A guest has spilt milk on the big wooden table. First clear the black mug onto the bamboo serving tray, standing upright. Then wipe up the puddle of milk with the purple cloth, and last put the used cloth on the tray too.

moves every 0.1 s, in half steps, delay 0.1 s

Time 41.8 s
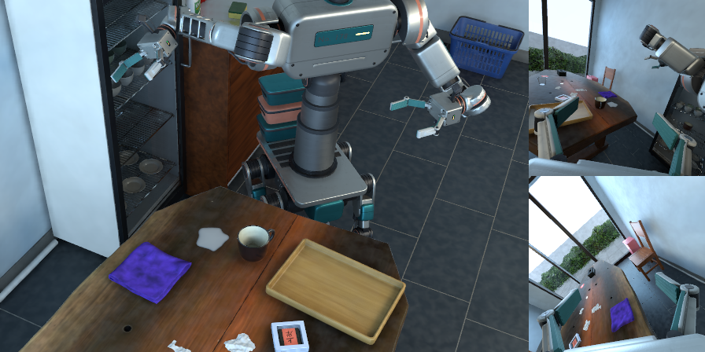C541 R417778666457529415426542552144e505743664 L624810678409507460460501592144e697852773

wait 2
R499498501
R496494502501502501500
R493488502503504503500
R490484502504504504500e504530484
R489478500503506506500e502538483
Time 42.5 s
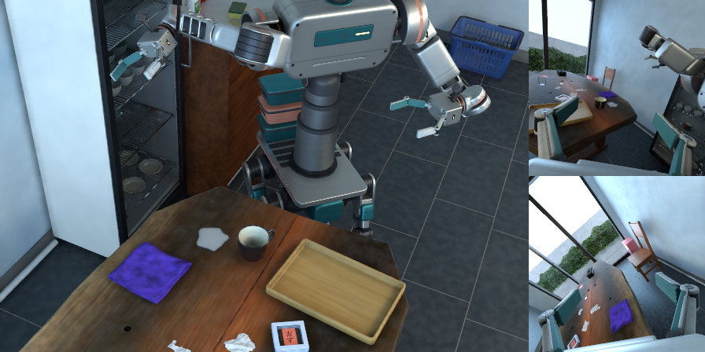C541 R416776666455530416426541554144e506745663 L624810678409507460460501592144e697852773

R487472499503506506500e501546479
R486466498504508507500e505552477
R489460495506508508500e504562476
R491456492506508511500e501570476
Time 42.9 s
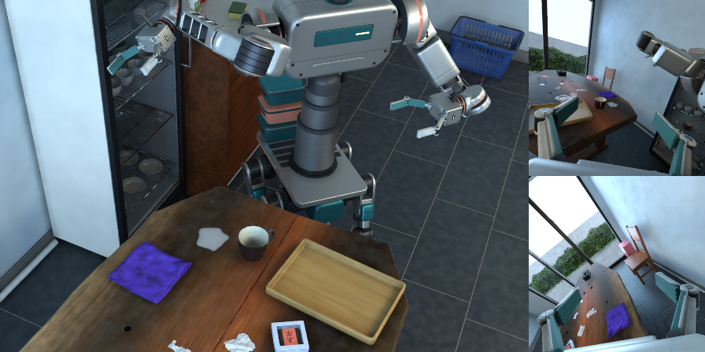C541 R414772666451530418427537557144e506751661 L624810678409507460460502592144e697852773

R495450485507506513500e501574476
R502448477509506514500e502582477
R511444469509506514500e502590480
R520446458509506517500e502600483
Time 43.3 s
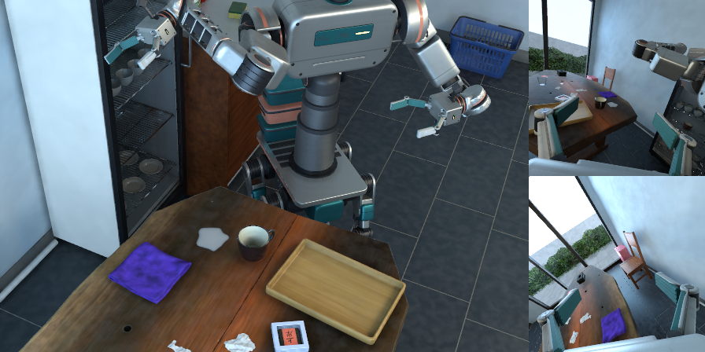C541 R414762663445531422427528563144e506767656 L624810678409507460460501592144e697852773

R528446447510504518500e497606486
R538452437510502518500e494612492
R549460428513500518500e491614497
R562472415515498517500e489618503
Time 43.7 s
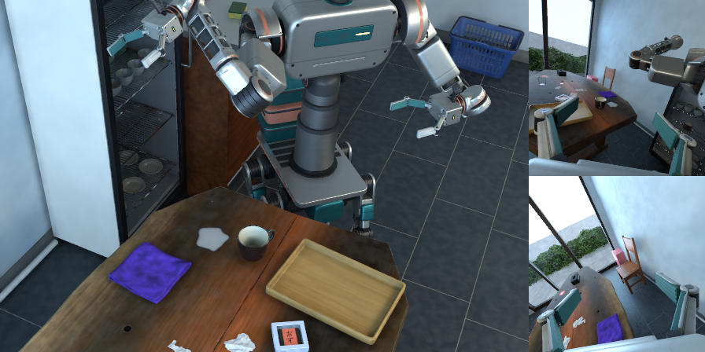C541 R420753653440531426427516566144e506785654 L624810678409507460460502592144e697852773

R575486403516496518500e488622510
R585504396517494517500e486624517
R592524392519492515500e482624524
R599544390520492514500e480622533
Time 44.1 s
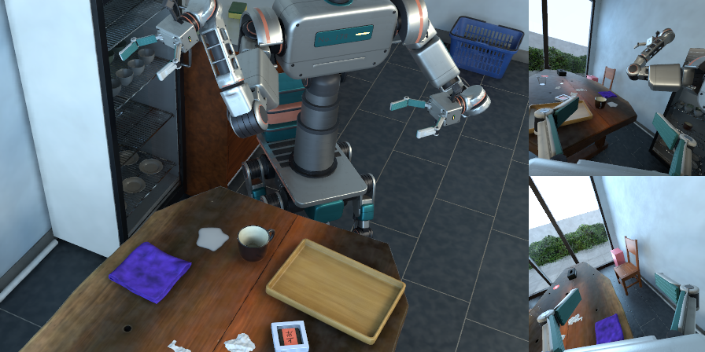C541 R434753636438533428425502566144e504805656 L624810678409507460460501592144e697852773

R606568391522492512500e478620540
R611590393523490511500e477618547
R615612397523488511500e474612553
R621632397523486508500e470606557
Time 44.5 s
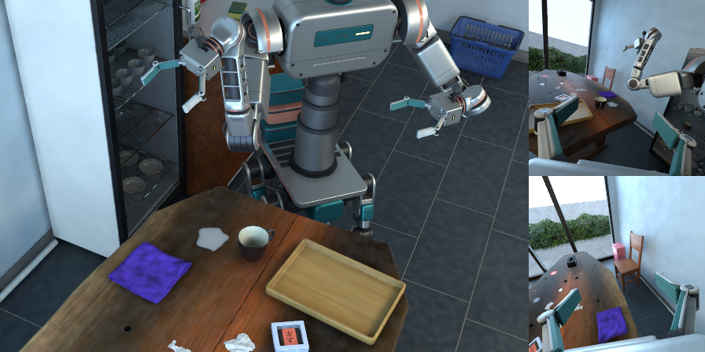C541 R450764620439537430423489562144e501821661 L624810678409507460460501592144e697852773

R628650398521482501500e469598562
R632660402518480492500e470584560
R628664415514478486500e473570557
R620664432514480480500e474560553
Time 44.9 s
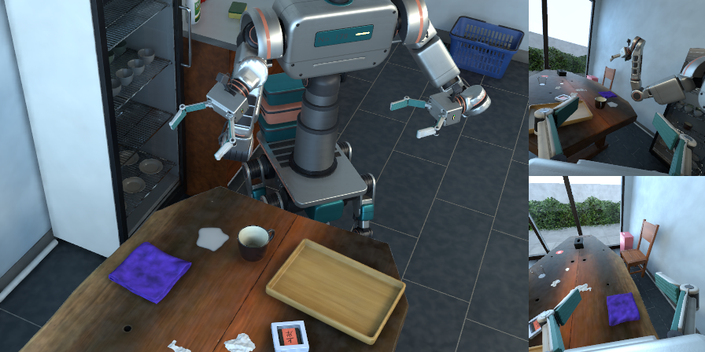C541 R474792601446546430417482552144e495841674 L624810678409507460460501592144e697852773

R612662449515480478500e476552549
R605660465516484477500e476544546
R596656481518486476500e478540543
R588652492518490476500e478534540
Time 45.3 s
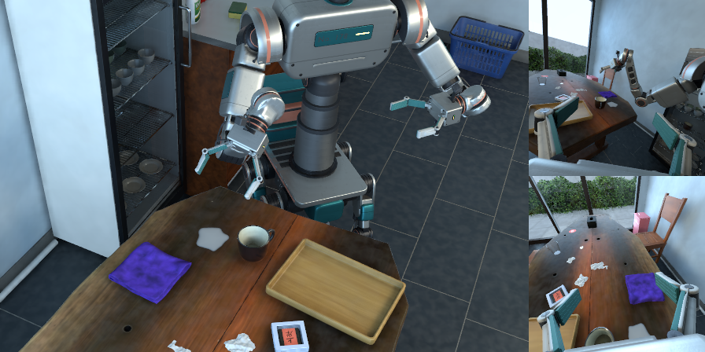C541 R492820594458558430411488543144e491849682 L624810678409507460460501592144e697852773

R578644502518492476500e480532539
R568634513518496478500e481528534
R557622518516498480500e484524532
R549606521517500483500e487520529
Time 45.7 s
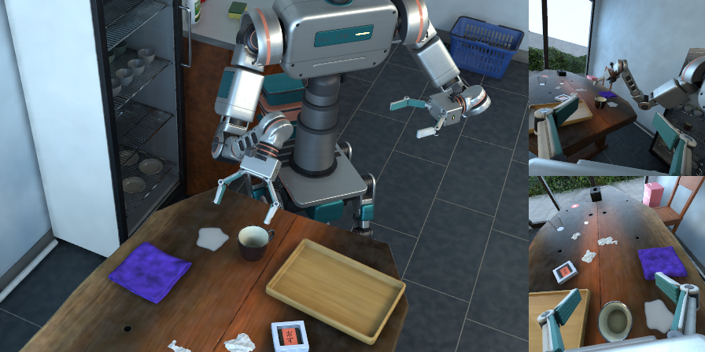C541 R503841595467569435409495540144e489853687 L624810678409507460460501592144e697852773

R540592522514500486500e488516524
R530574520511500488500e489512520
R524558518511500491500e490510516
R516538512e495504511
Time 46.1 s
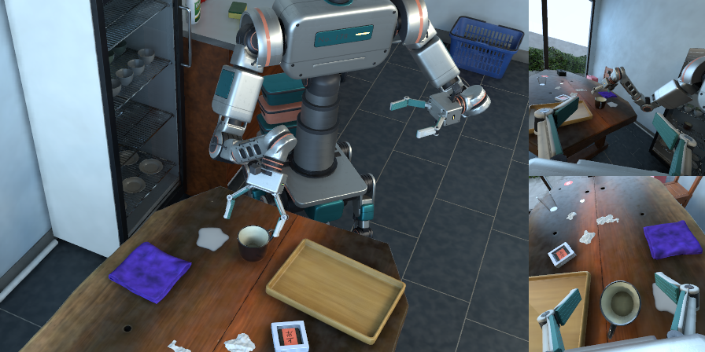C541 R510858599473576441409499541144e486857692 L624810678409507460460501592144e697852773

R510522507504500496500e497502506
Re499502504
hold
hold
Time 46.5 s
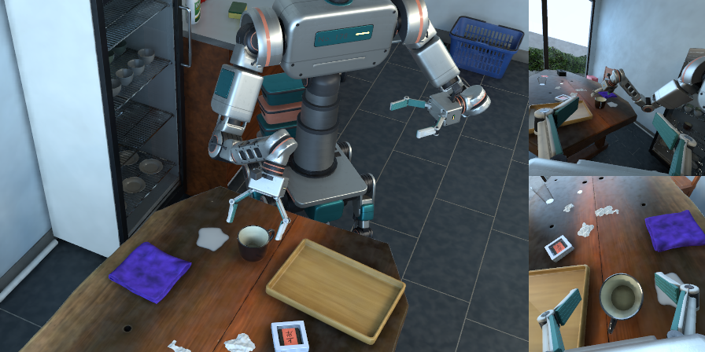C541 R511861600475578443409500541144e486857693 L624810678409507460460501592144e697852773

hold
R501518501500500500492
R501540501
R502566504
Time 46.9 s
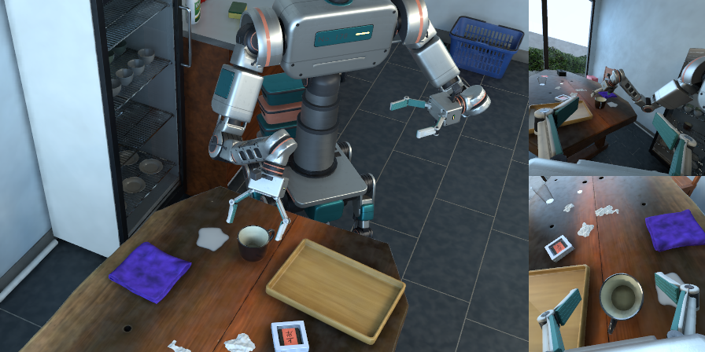C541 R512863600475578443409500541137e487858694 L624810678409507460460501592144e697852773

R502572504500498500500
R502568504
R503554503
R501534501
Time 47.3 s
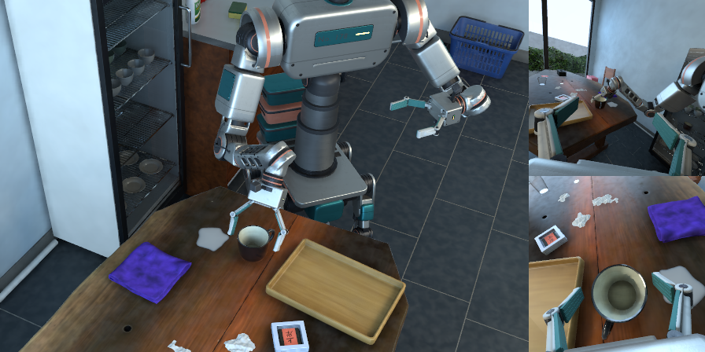C541 R512874600475578443408500540136e490864701 L624810678409507460460501592144e697852773

R501516501
hold
R500500500500500500460
R500500500500500500460
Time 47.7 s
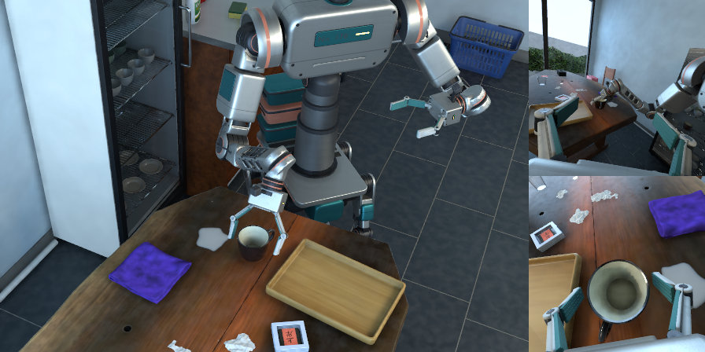C541 R512877600475578443408500540136e491864703 L624810678409507460460501592144e697852773

R500500500500500500460
R500500500500500500460
R500500500500500500468
hold
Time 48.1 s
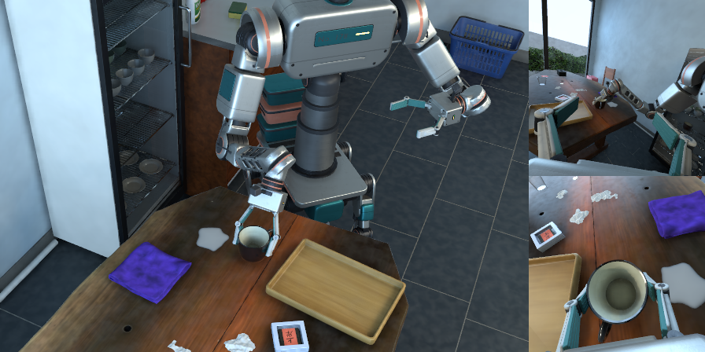C541 R512876600475578443408500540094e491864703 L624810678409507460460501592144e697852773

hold
hold
hold
hold
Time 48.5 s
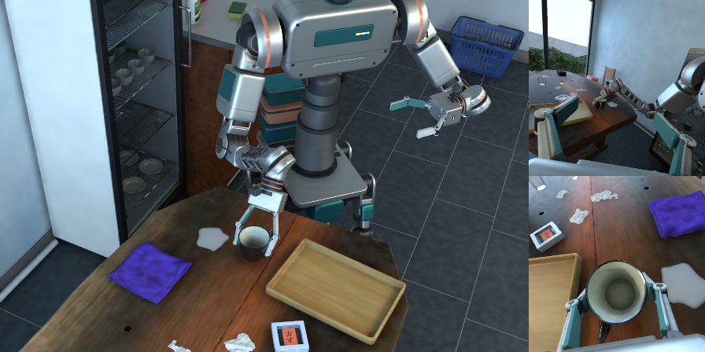C541 R512876600475578443408500540092e491864703 L624810678409507460460501592144e697852773

R503480500e491490483
R506458497
R515428490
R524414487
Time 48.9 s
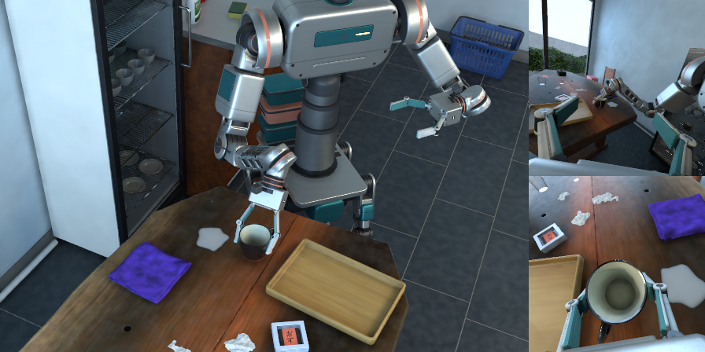C541 R513873600475578443408500540092e490863701 L624810678409507460460501592144e697852773

R528422485
R524442487
R515468493
hold
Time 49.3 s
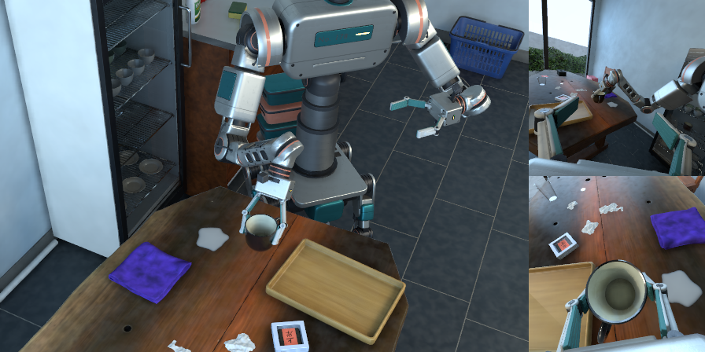C541 R517861598475578443408500540092e491858692 L624810678409507460460501592144e697852773

hold
hold
R522496488500492500500
R547492473500484500500e528490482
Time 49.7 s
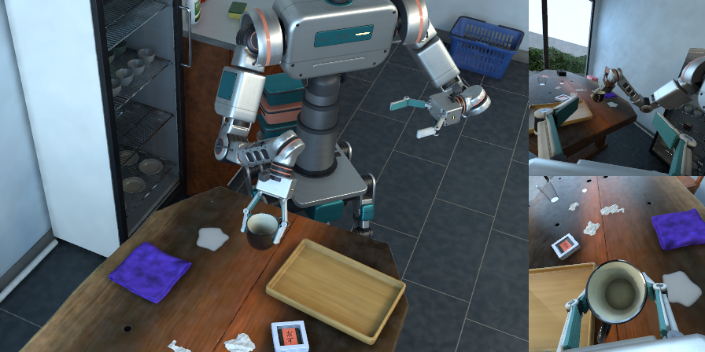C541 R518860597476578443408500539092e492857690 L624810678409507460460501592144e697852773

R581488456500474500500e549484472
R600484444500468500500
R612486438500464500500
R617488438499460499500
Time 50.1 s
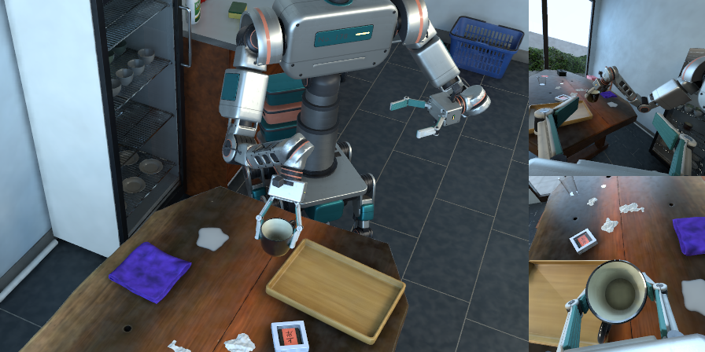C541 R533858589485579440403499524092e501853685 L624810678409507460460501592144e697852773

R620492438499460499500
R620496438499460499500e572472474
R619498436499460499500e570464473
R619500436499460499500
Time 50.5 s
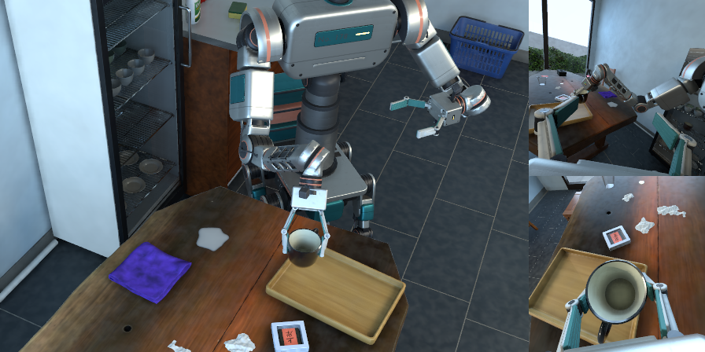C541 R553858578499579439400499501092e514848680 L624810678409507460460501592144e697852773

R619500436497460497500e593458484
R619500436497460497500e612454490
R617508438499462499500e623444496
R612518444497464500500e612436493
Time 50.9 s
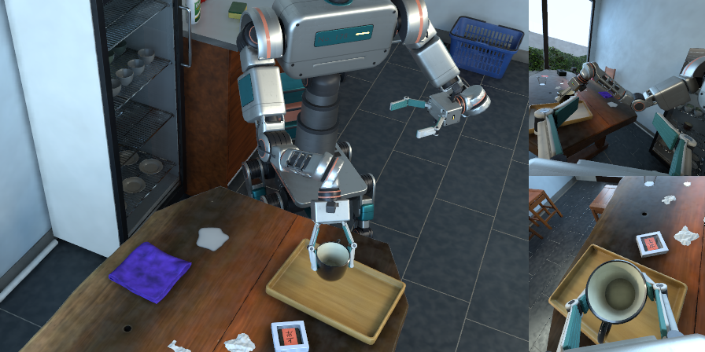C541 R572858566514579440402500478092e532839677 L624810678409507460460501592144e697852773

R591542457497470500500e579448495
R564564473497478500500
R534574485
R514568494
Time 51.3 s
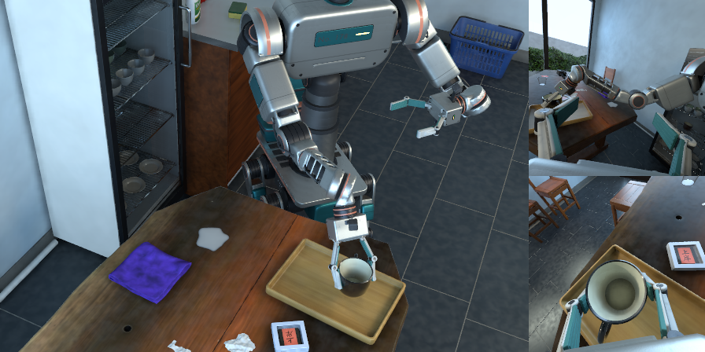C541 R585868560522579442407499464092e542832676 L624810678409507460460501592144e697852773

R504552498
R500538503
R499522501
hold
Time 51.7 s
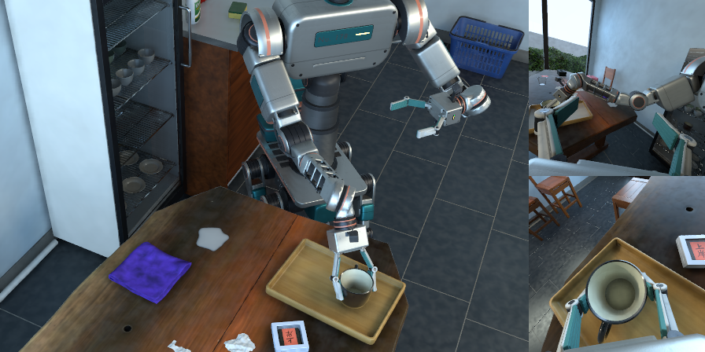C541 R585875560522578442407500464092e542834677 L624810678409507460460501592144e697852773

hold
hold
R500506500500500500530
hold
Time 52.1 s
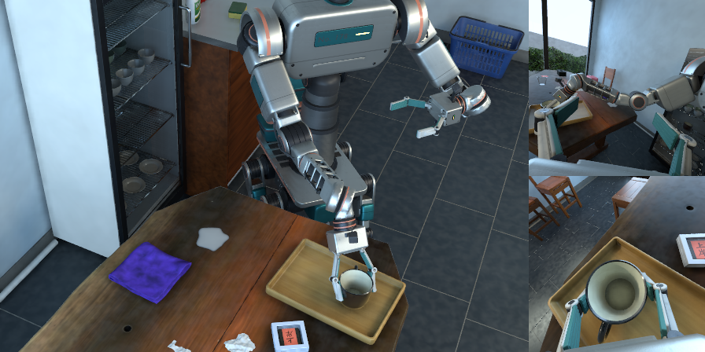C541 R585875560522578442407500464092e542834677 L624810678409507460460501592144e697852773

hold
hold
hold
hold
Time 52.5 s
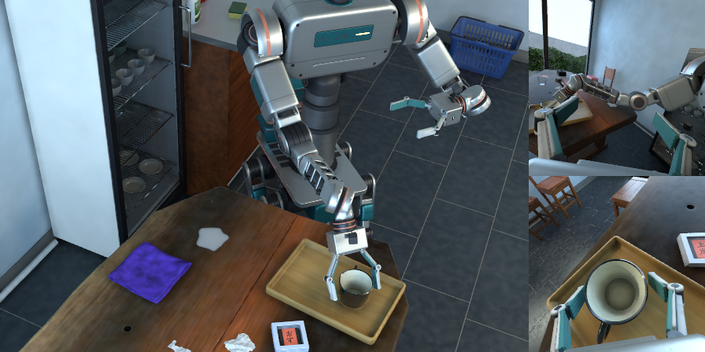C541 R585876560522578442407500464123e542834677 L624810678409507460460501592144e697852773

hold
hold
R500470503
R499438504
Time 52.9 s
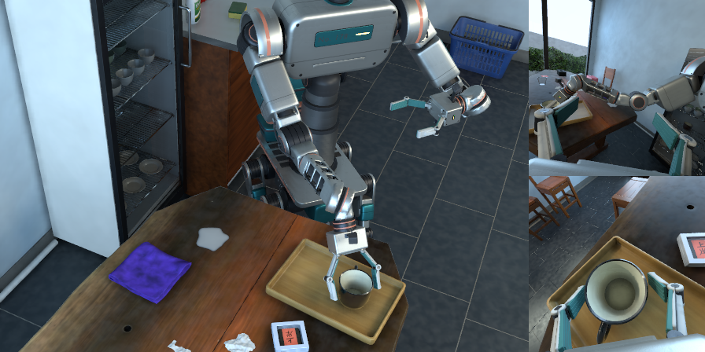C541 R585875560522578442407500464123e542834677 L624810678409507460460501592144e697852773

R496398507
R488382510
R454392511501506501500e477494486
R415418513501514501500e460512490
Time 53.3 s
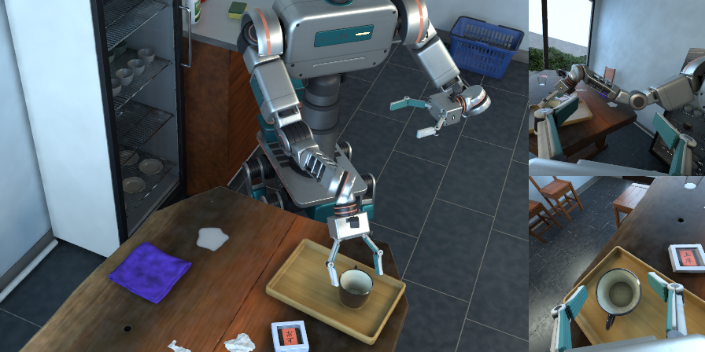C541 R584860561522578441407500464123e542833676 L624810678409507460460501592144e697852773

R382452514503520500500e443532496
R365476515501522499460e438542504
R357492513501524499460e435544507
R355498513500524500460e434540509
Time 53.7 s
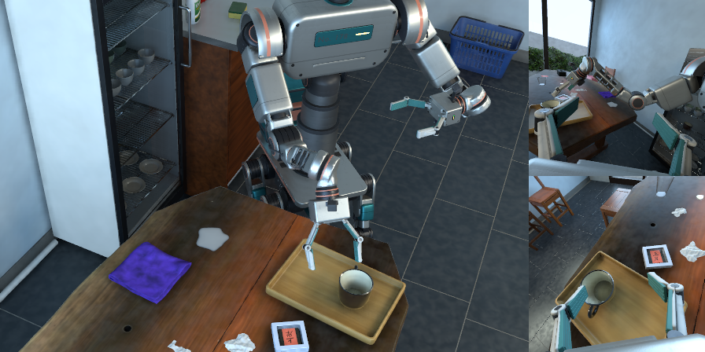C541 R562851564515578439403500476122e532839676 L624810678409507460460501592144e697852773

R353502515501524501500
R353506515501524501473
R353508515501524501500
R355510516501524501500
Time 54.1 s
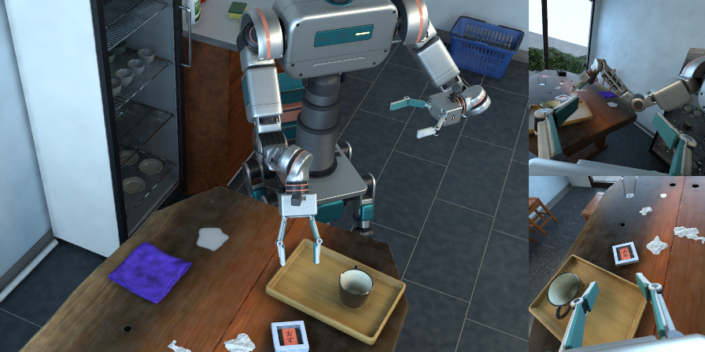C541 R538851567507578438401500490080e521845678 L624810678409507460460501592144e697852773

R356508515501526501500
R356508515500526500500e434520511
R356508515500524500500
R356508515500524500500
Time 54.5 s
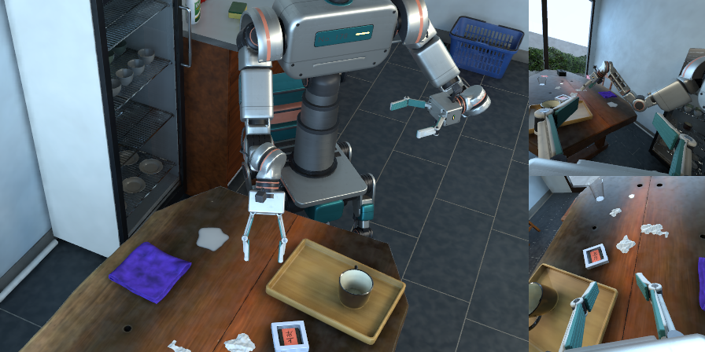C541 R513853569498578437400500504080e510849680 L624810678409507460460501592144e697852773

R356510515501524501500
R358514516501524501500
R358516516501524501500
R358518516500524500500e447508513
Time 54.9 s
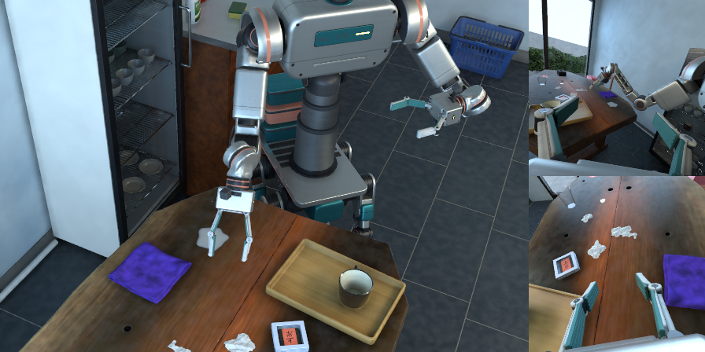C541 R489855572489578439402500518080e501850682 L624810678409507460460501592144e697852773

R359522515499526501500e449508513
R360528516499526501500
R363534516500524500500
R363538516500524500500
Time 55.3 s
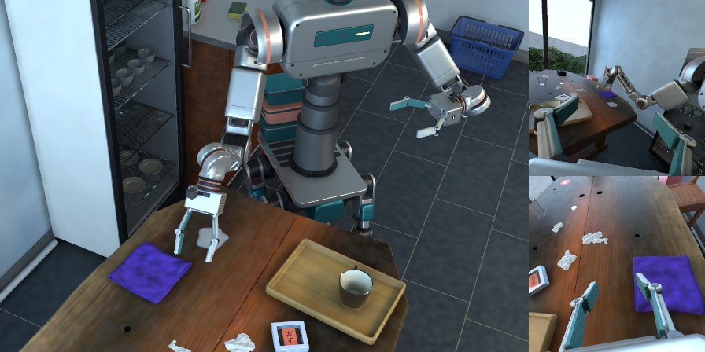C541 R468858574481578440405500530080e494851684 L624810678409507460460501592144e697852773

R367544515501524501500
R374552516500524503500
R397550512500520503500
R424542510499516501500
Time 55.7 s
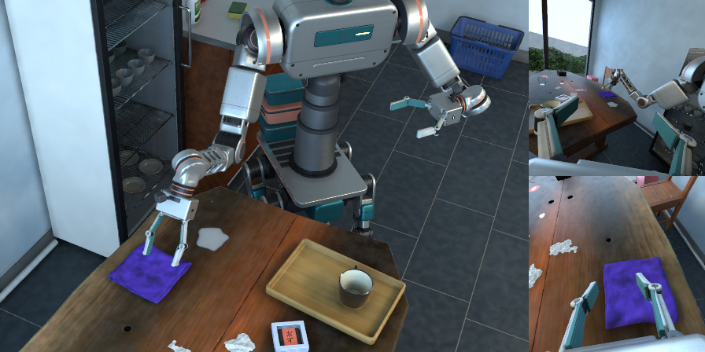C541 R445866577473578444410500543080e489851685 L624810678409507460460501592144e697852773

R456526505
hold
hold
hold
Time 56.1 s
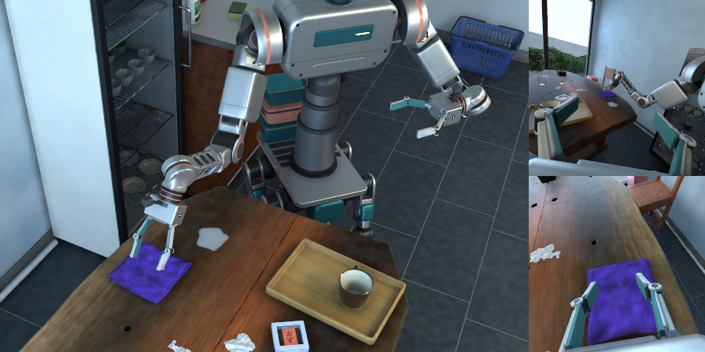C541 R438870578470578445412500548080e487852686 L624810678409507460460501592144e697852773

hold
hold
R503514500
R503530500
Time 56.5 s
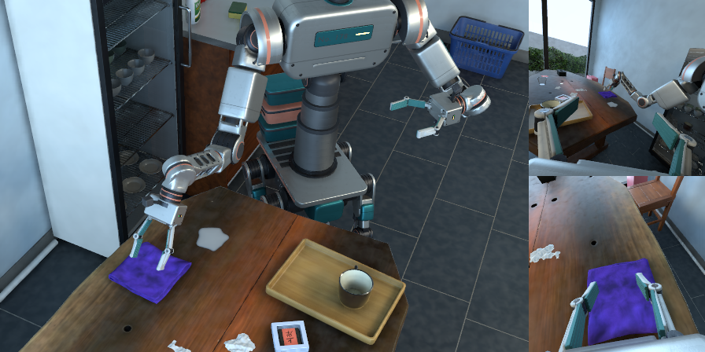C541 R438871578470578445412500548080e488852686 L624810678409507460460501592144e697852773

R504548501e507512513
R504552501500502500500e507514515
R503548503
R503538503
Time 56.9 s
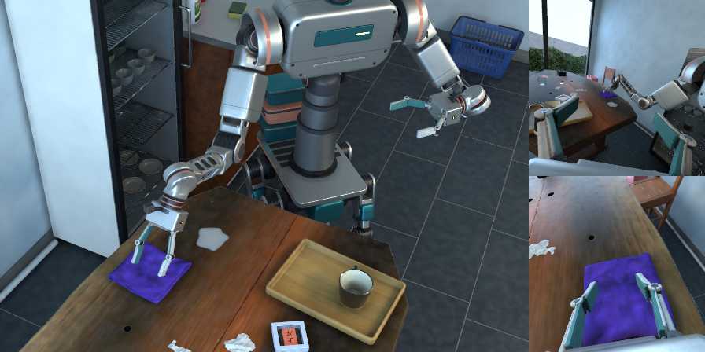C541 R438879578470578445412500548080e489854688 L624810678409507460460501592144e697852773

R501524501
hold
hold
hold
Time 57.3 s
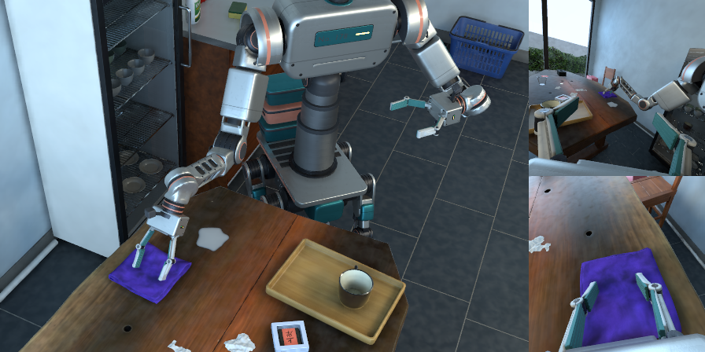C541 R438882578469577445413500549080e490855689 L624810678409507460460501592144e697852773

hold
R500504500
R500504500501498501500
hold
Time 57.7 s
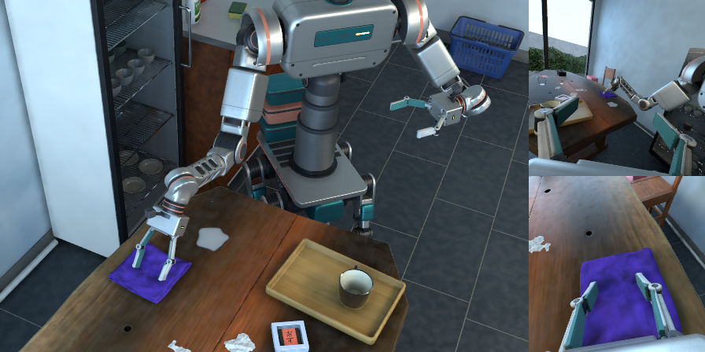C541 R438882578469577445413500549080e490855689 L624810678409507460460501592144e697852773

R501504501503500500490
R501506501501500499490
R501504501501500499490
R502506504500500500490
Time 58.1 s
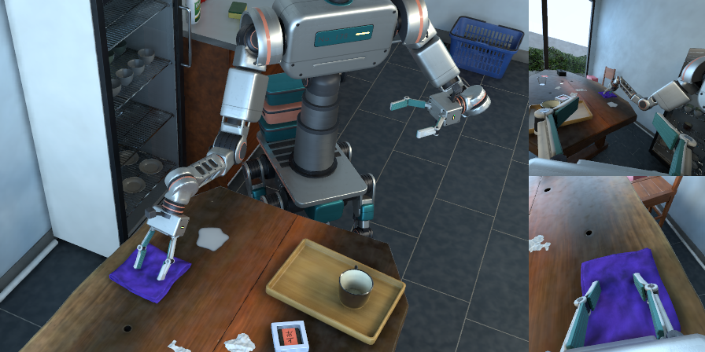C541 R439882578469578445412500548071e490855689 L624810678409507460460501592144e697852773

R502506504500500500490
R502506504500500500490
R503506503501500499490
R503506503501500499490
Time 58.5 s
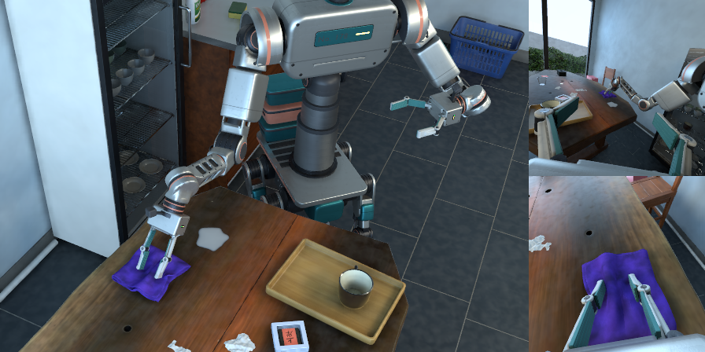C541 R439881579469577444412500548051e490855689 L624810678409507460460501592144e697852773

R503506503503500500490
R503506506503500500490
R503506506503500500490
R502506504501500499490
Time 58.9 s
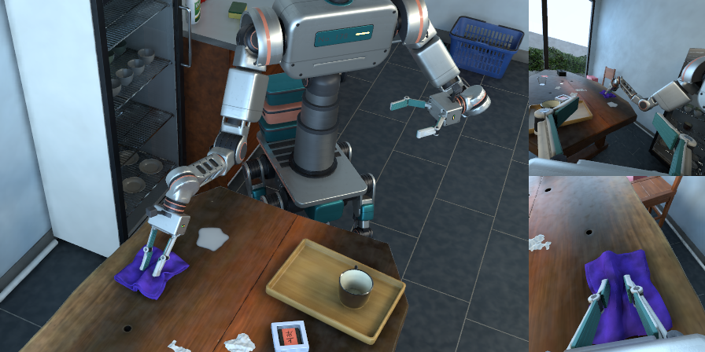C541 R439881579469578445412499548031e490856690 L624810678409507460460501592144e697852773

R503506503500500500490
R501506501500500500490
R501506501500500500490
R500504500501500499492
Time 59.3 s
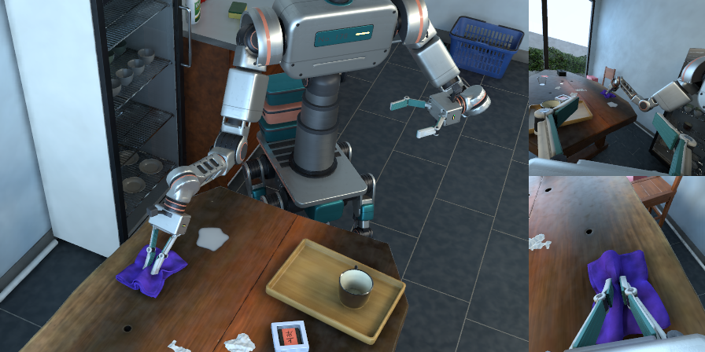C541 R439881580469577445412499548015e490856690 L624810678409507460460501592144e697852773

R500504500501500499492
R500504500501500499492
R500506500501500499494
R500506500501500499494
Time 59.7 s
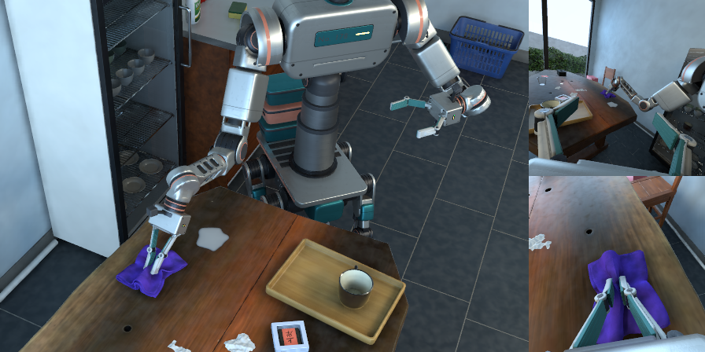C541 R439881580469577445412500548012e490856690 L624810678409507460460501592144e697852773

R500506500501500499494
hold
hold
hold
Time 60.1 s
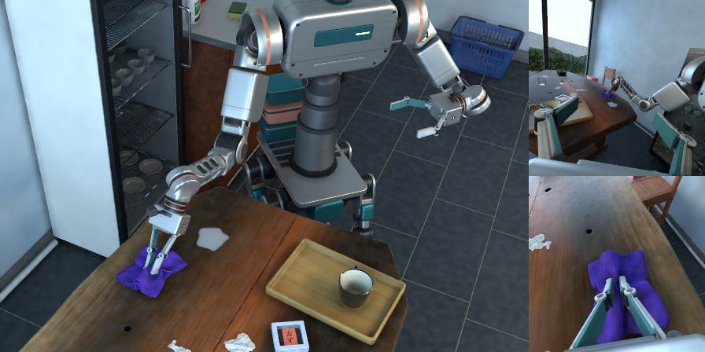C541 R439881579469578445412500548012e490856690 L624810678409507460460501592144e697852773

R507480504501498501500
R519458509503496500500
R537428519503494500500
R554414527503492497500
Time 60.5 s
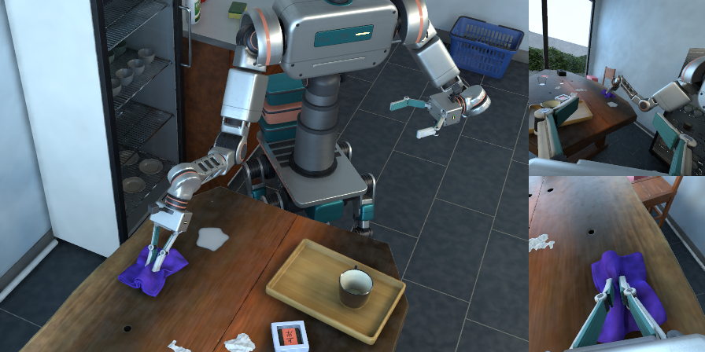C541 R442876581470578445412499547012e490856690 L624810678409507460460501592144e697852773

R577420538503490497500
R594438546504490498500e500514520
R609464551504490498500e508524530
R614482554504490498500e514528535
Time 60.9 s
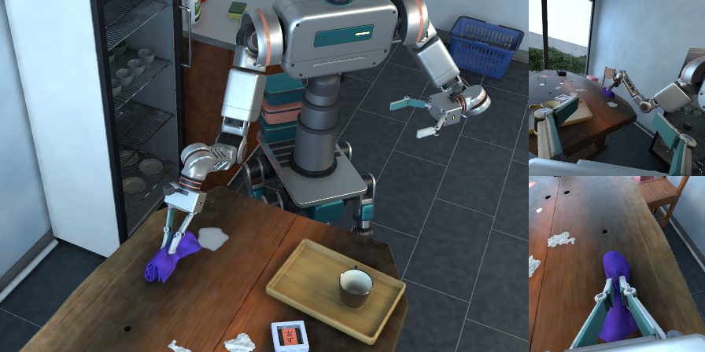C541 R456864588473579445410499543012e490858693 L624810678409507460460501592144e697852773

R617496557506490497500e519528538
R617500557506492497500e522526538
R616504558506492497500e524524536
R616508558504492498500e525524538
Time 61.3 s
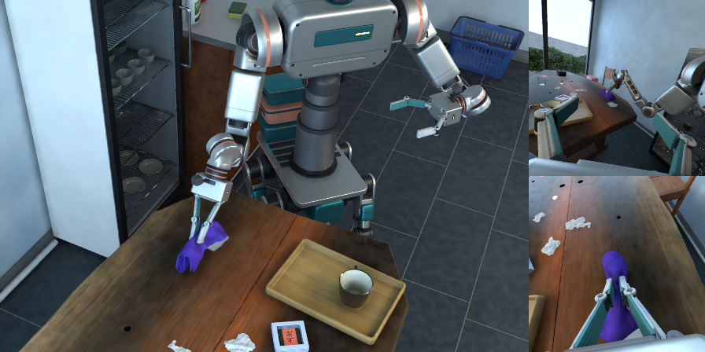C541 R476864598476580445408499539012e494863700 L624810678409507460460501592144e697852773

R612526554504490498500e532528544
R603544551504490498500e537530551
R582562539503490497500
R556570528503492497500
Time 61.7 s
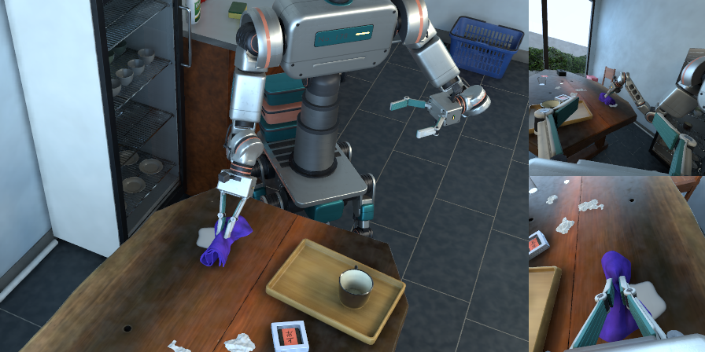C541 R494870606480581445406499534012e500868708 L624810678409507460460501592144e697852773

R530564515
R513552507
R503532503
hold
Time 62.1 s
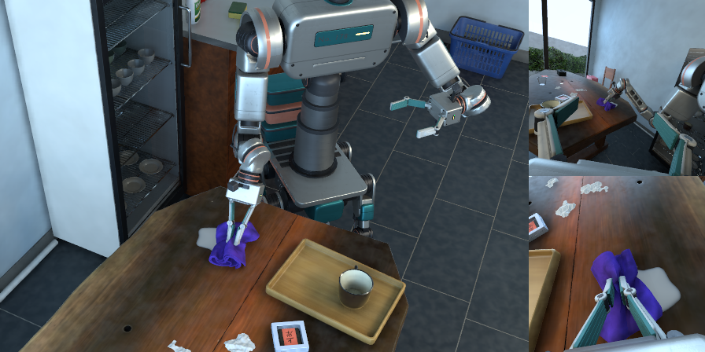C541 R497879608481582446405500532012e505871715 L624810678409507460460501592144e697852773

R500506500
hold
hold
hold
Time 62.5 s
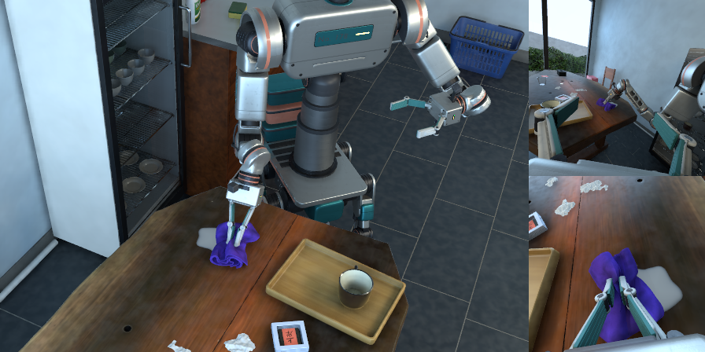C541 R497879608481582446405500532012e505871715 L624810678409507460460501592144e697852773

R500504500
R489504503
R468504511
R445504517
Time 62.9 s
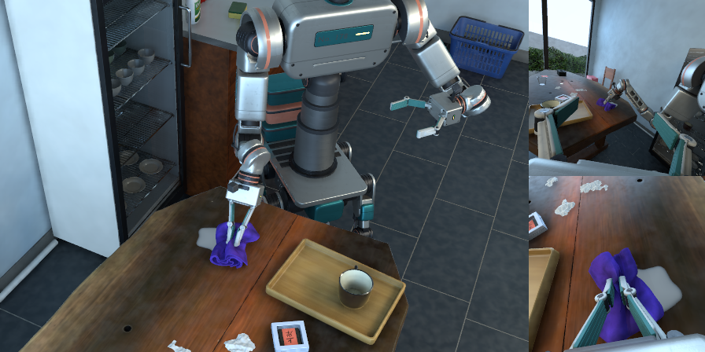C541 R496879609481582446405500532012e504871715 L624810678409507460460501592144e697852773

R430504521
R424502524
R423502526
R421502525
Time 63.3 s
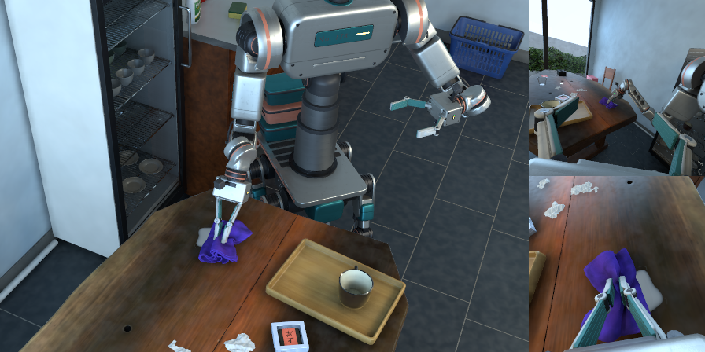C541 R484879613482582445405501532012e498872719 L624810678409507460460501592144e697852773

R421504525
R421502525
R423502526
R423502526
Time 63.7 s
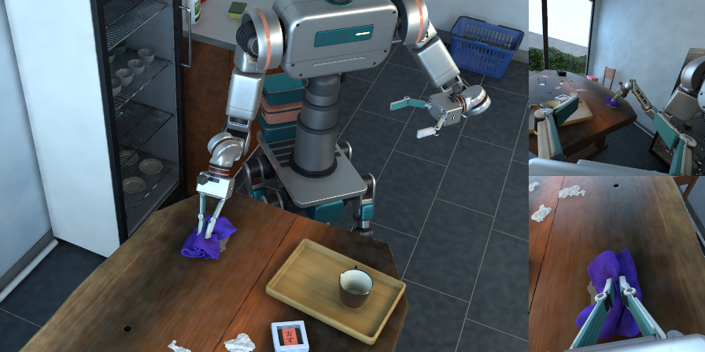C541 R473880616482582445405501532012e494872722 L624810678409507460460501592144e697852773

R424504527
R440502531
R463502536
R498504531
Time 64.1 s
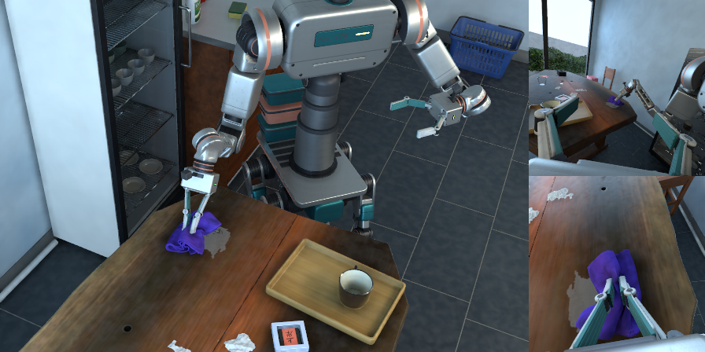C541 R461880622482582445405500532012e488872727 L624810678409507460460501592144e697852773

R532504516
R557504499
R572504486
R577502477
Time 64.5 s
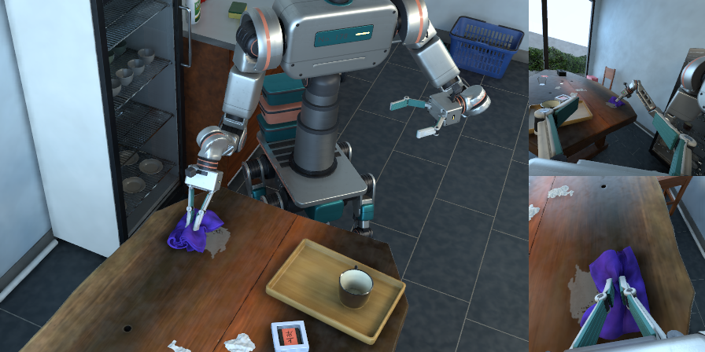C541 R468880623481582446405500533012e491873728 L624810678409507460460501592144e697852773

R577502474
R576502473
R576504476
R576504476
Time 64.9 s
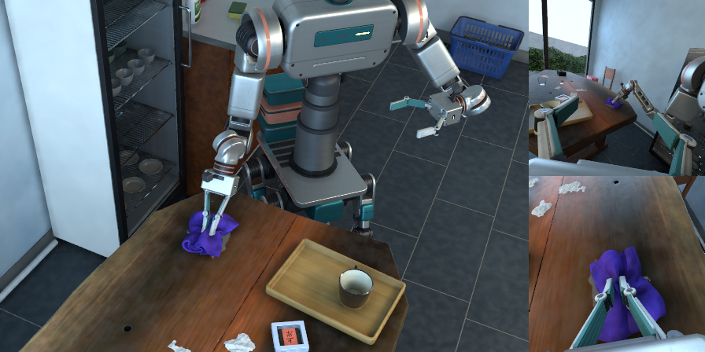C541 R481880619481582446405499533012e497873724 L624810678409507460460501592144e697852773

R576504476
R577504474
R576502473
R573504476
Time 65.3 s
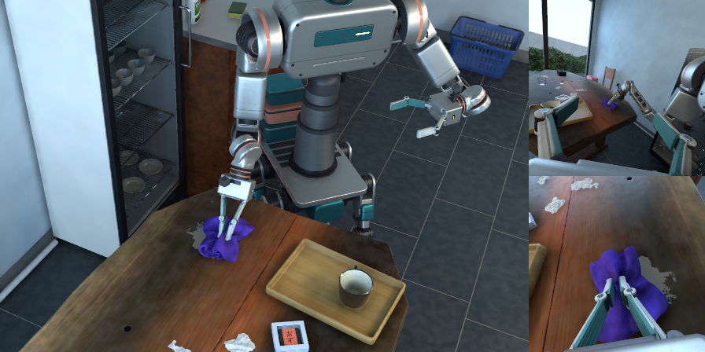C541 R494880615481582446405500532012e505873721 L624810678409507460460501592144e697852773

R566504477
R549504483
R529504489
hold
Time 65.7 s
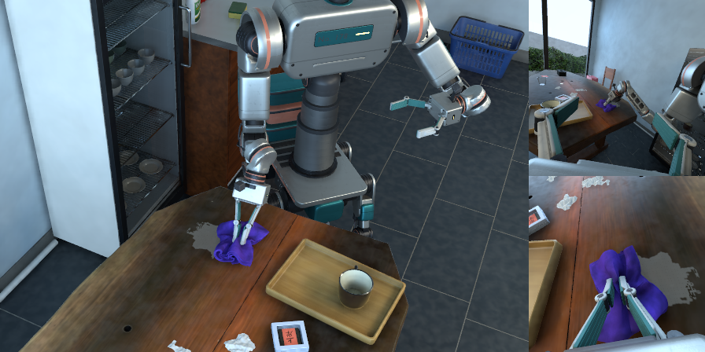C541 R503881612481582446405499533012e510872718 L624810678409507460460501592144e697852773

hold
hold
R501474499
R504446498
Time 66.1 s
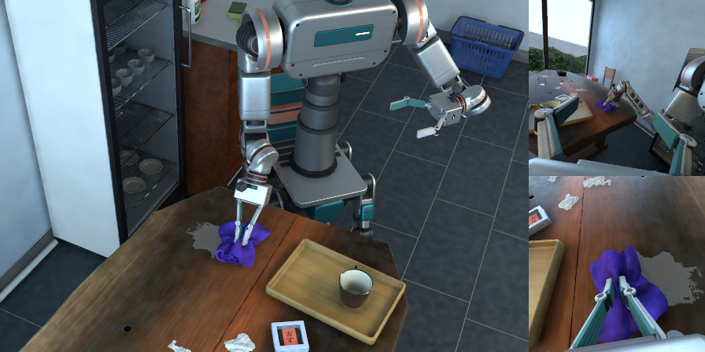C541 R503881611481582446405500532012e510872718 L624810678409507460460501592144e697852773

R507406496
R511386491499498501500
R531382477
R556398462497500500500
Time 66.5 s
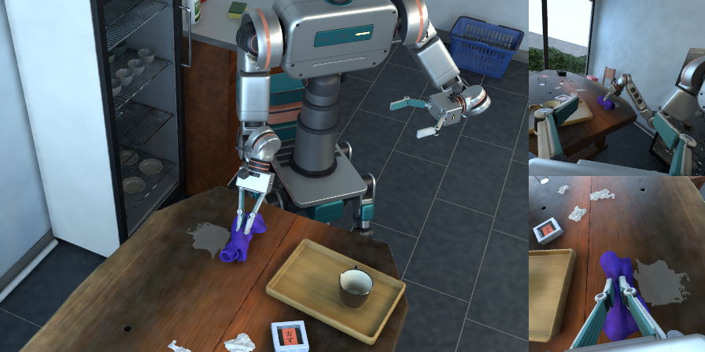C541 R506863610481581445405500532012e508868707 L624810678409507460460501592144e697852773

R584430447
R602464437497500500500e558458439
R614486432497498500500e568462455
R617494429e570462462
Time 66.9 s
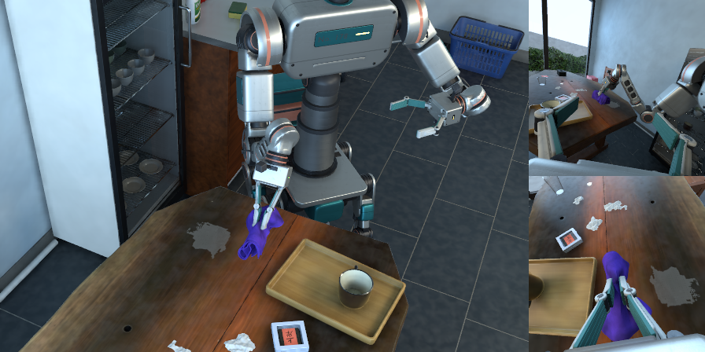C541 R519854602481581445406500533012e514862696 L624810678409507460460501592144e697852773

R619498428494496500500e574458466
R619498428e573456467
R619502428494498500500e570452467
R616510431e566450472
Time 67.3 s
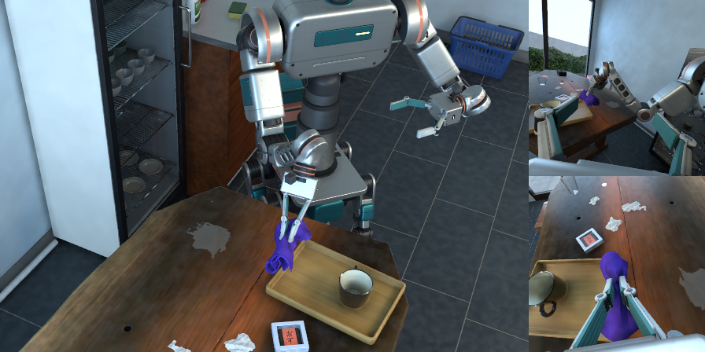C541 R541854588480580444405499532012e529852688 L624810678409507460460501592144e697852773

R600540441496498499500e552466486
R578574453e537488505
R549598472493496499500e516514521
R529602484e504524528
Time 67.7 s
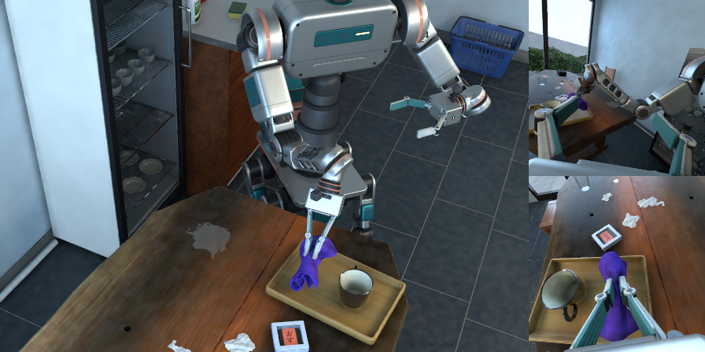C541 R555863579480579443405499533012e537847686 L624810678409507460460501592144e697852773

R511586494e496526527
R504566498e495520520
R500542500
hold
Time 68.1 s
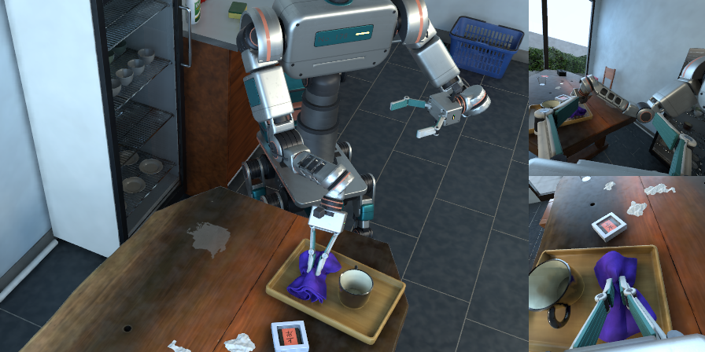C541 R557876578480578441405500532012e536851690 L624810678409507460460501592144e697852773

hold
hold
hold
hold
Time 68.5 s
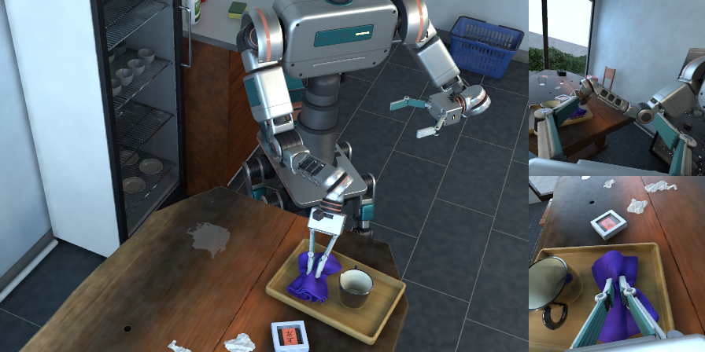C541 R557876578481578441405501532012e536851690 L624810678409507460460501592144e697852773

hold
R500500500500500500540
R500502500500500500540
R501500501500500500540
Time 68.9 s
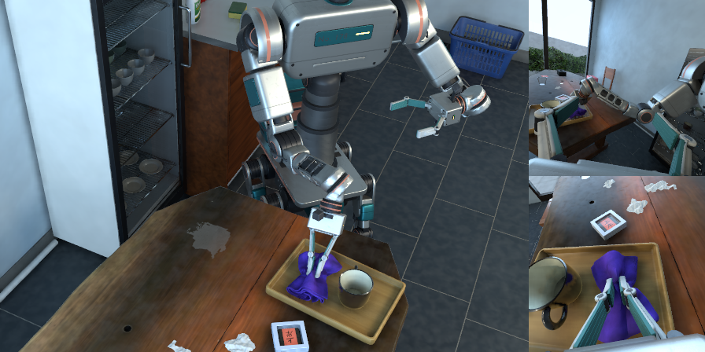C541 R557876578480578441405500532014e536851690 L624810678409507460460501592144e697852773

R501500501500500500540
R500500500500500500533
hold
R500496500
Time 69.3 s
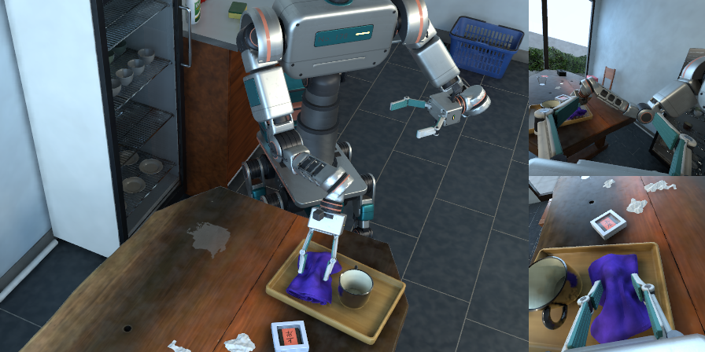C541 R557876578480578441405500532062e536851690 L624810678409507460460501592144e697852773

R501474501
R503446506
R506412514
R508390524e511476480
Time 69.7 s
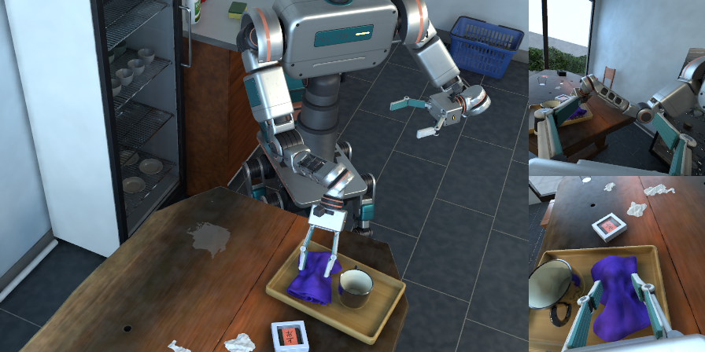C541 R557869579481578441405501532062e537850689 L624810678409507460460501592144e697852773

R514380535e514476480
R515386545e517476483
R515408545e520480488
R514432538e517484491
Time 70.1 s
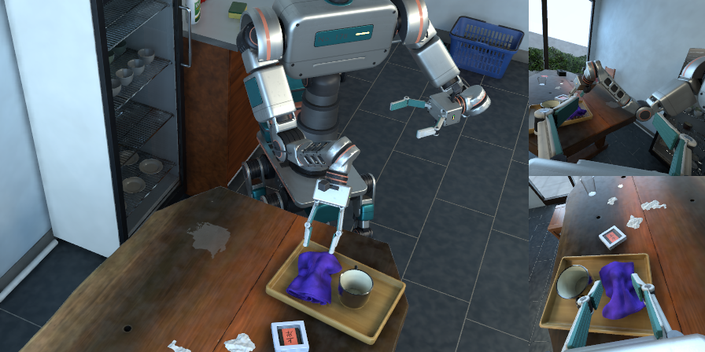C541 R560850586481578440405501532062e540846687 L624810678409507460460501592144e697852773

R509462522
hold
hold
hold
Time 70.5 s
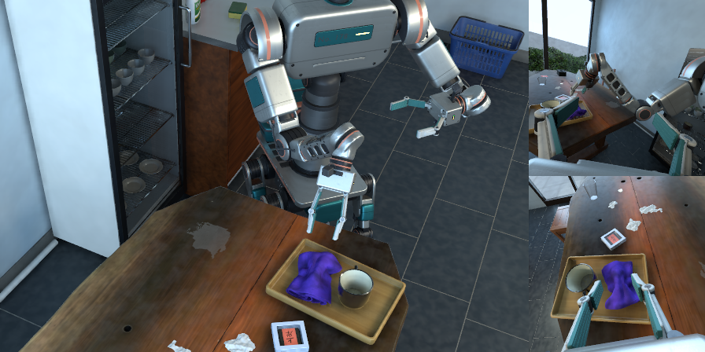C541 R561845589481578441405501532062e541845686 L624810678409507460460501592144e697852773

hold
hold
hold
hold
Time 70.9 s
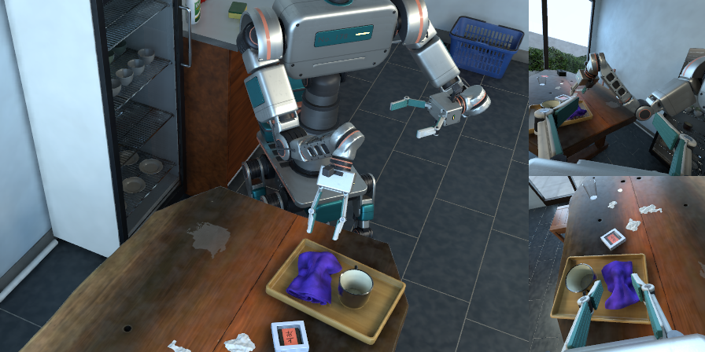C541 R561845589480578441405500532062e541845686 L624810678409507460460501592144e697852773

hold
hold
hold
hold
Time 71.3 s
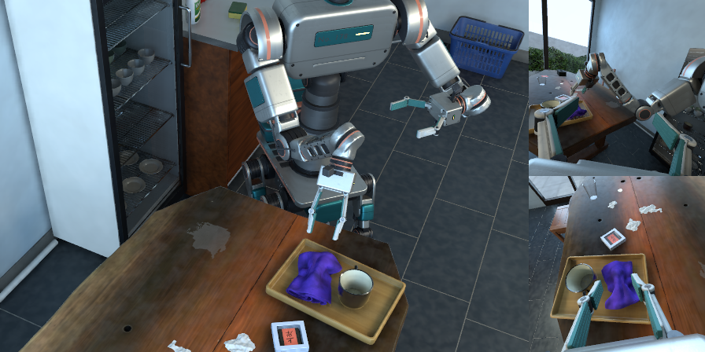C541 R561845589480578441405500532062e541845686 L624810678409507460460501592144e697852773

hold
hold
hold
hold
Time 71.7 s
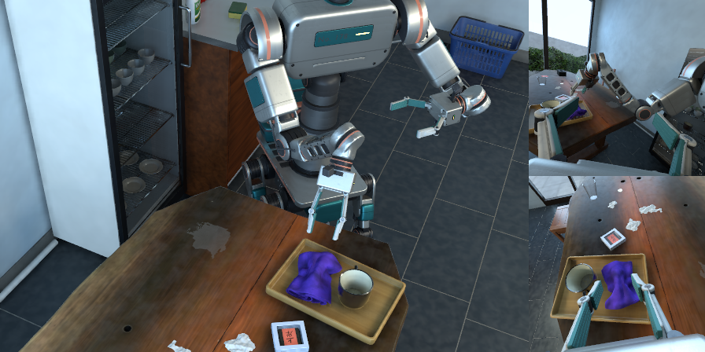C541 R561845589480578441405500532062e541845686 L624810678409507460460501592144e697852773

hold
hold
hold
hold
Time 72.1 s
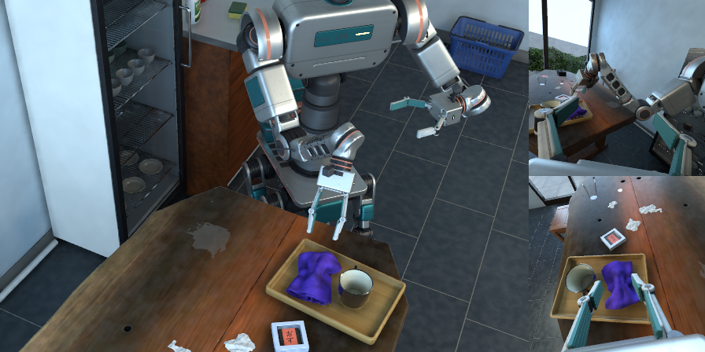C541 R561845589480578441405500532062e541845686 L624810678409507460460501592144e697852773

done
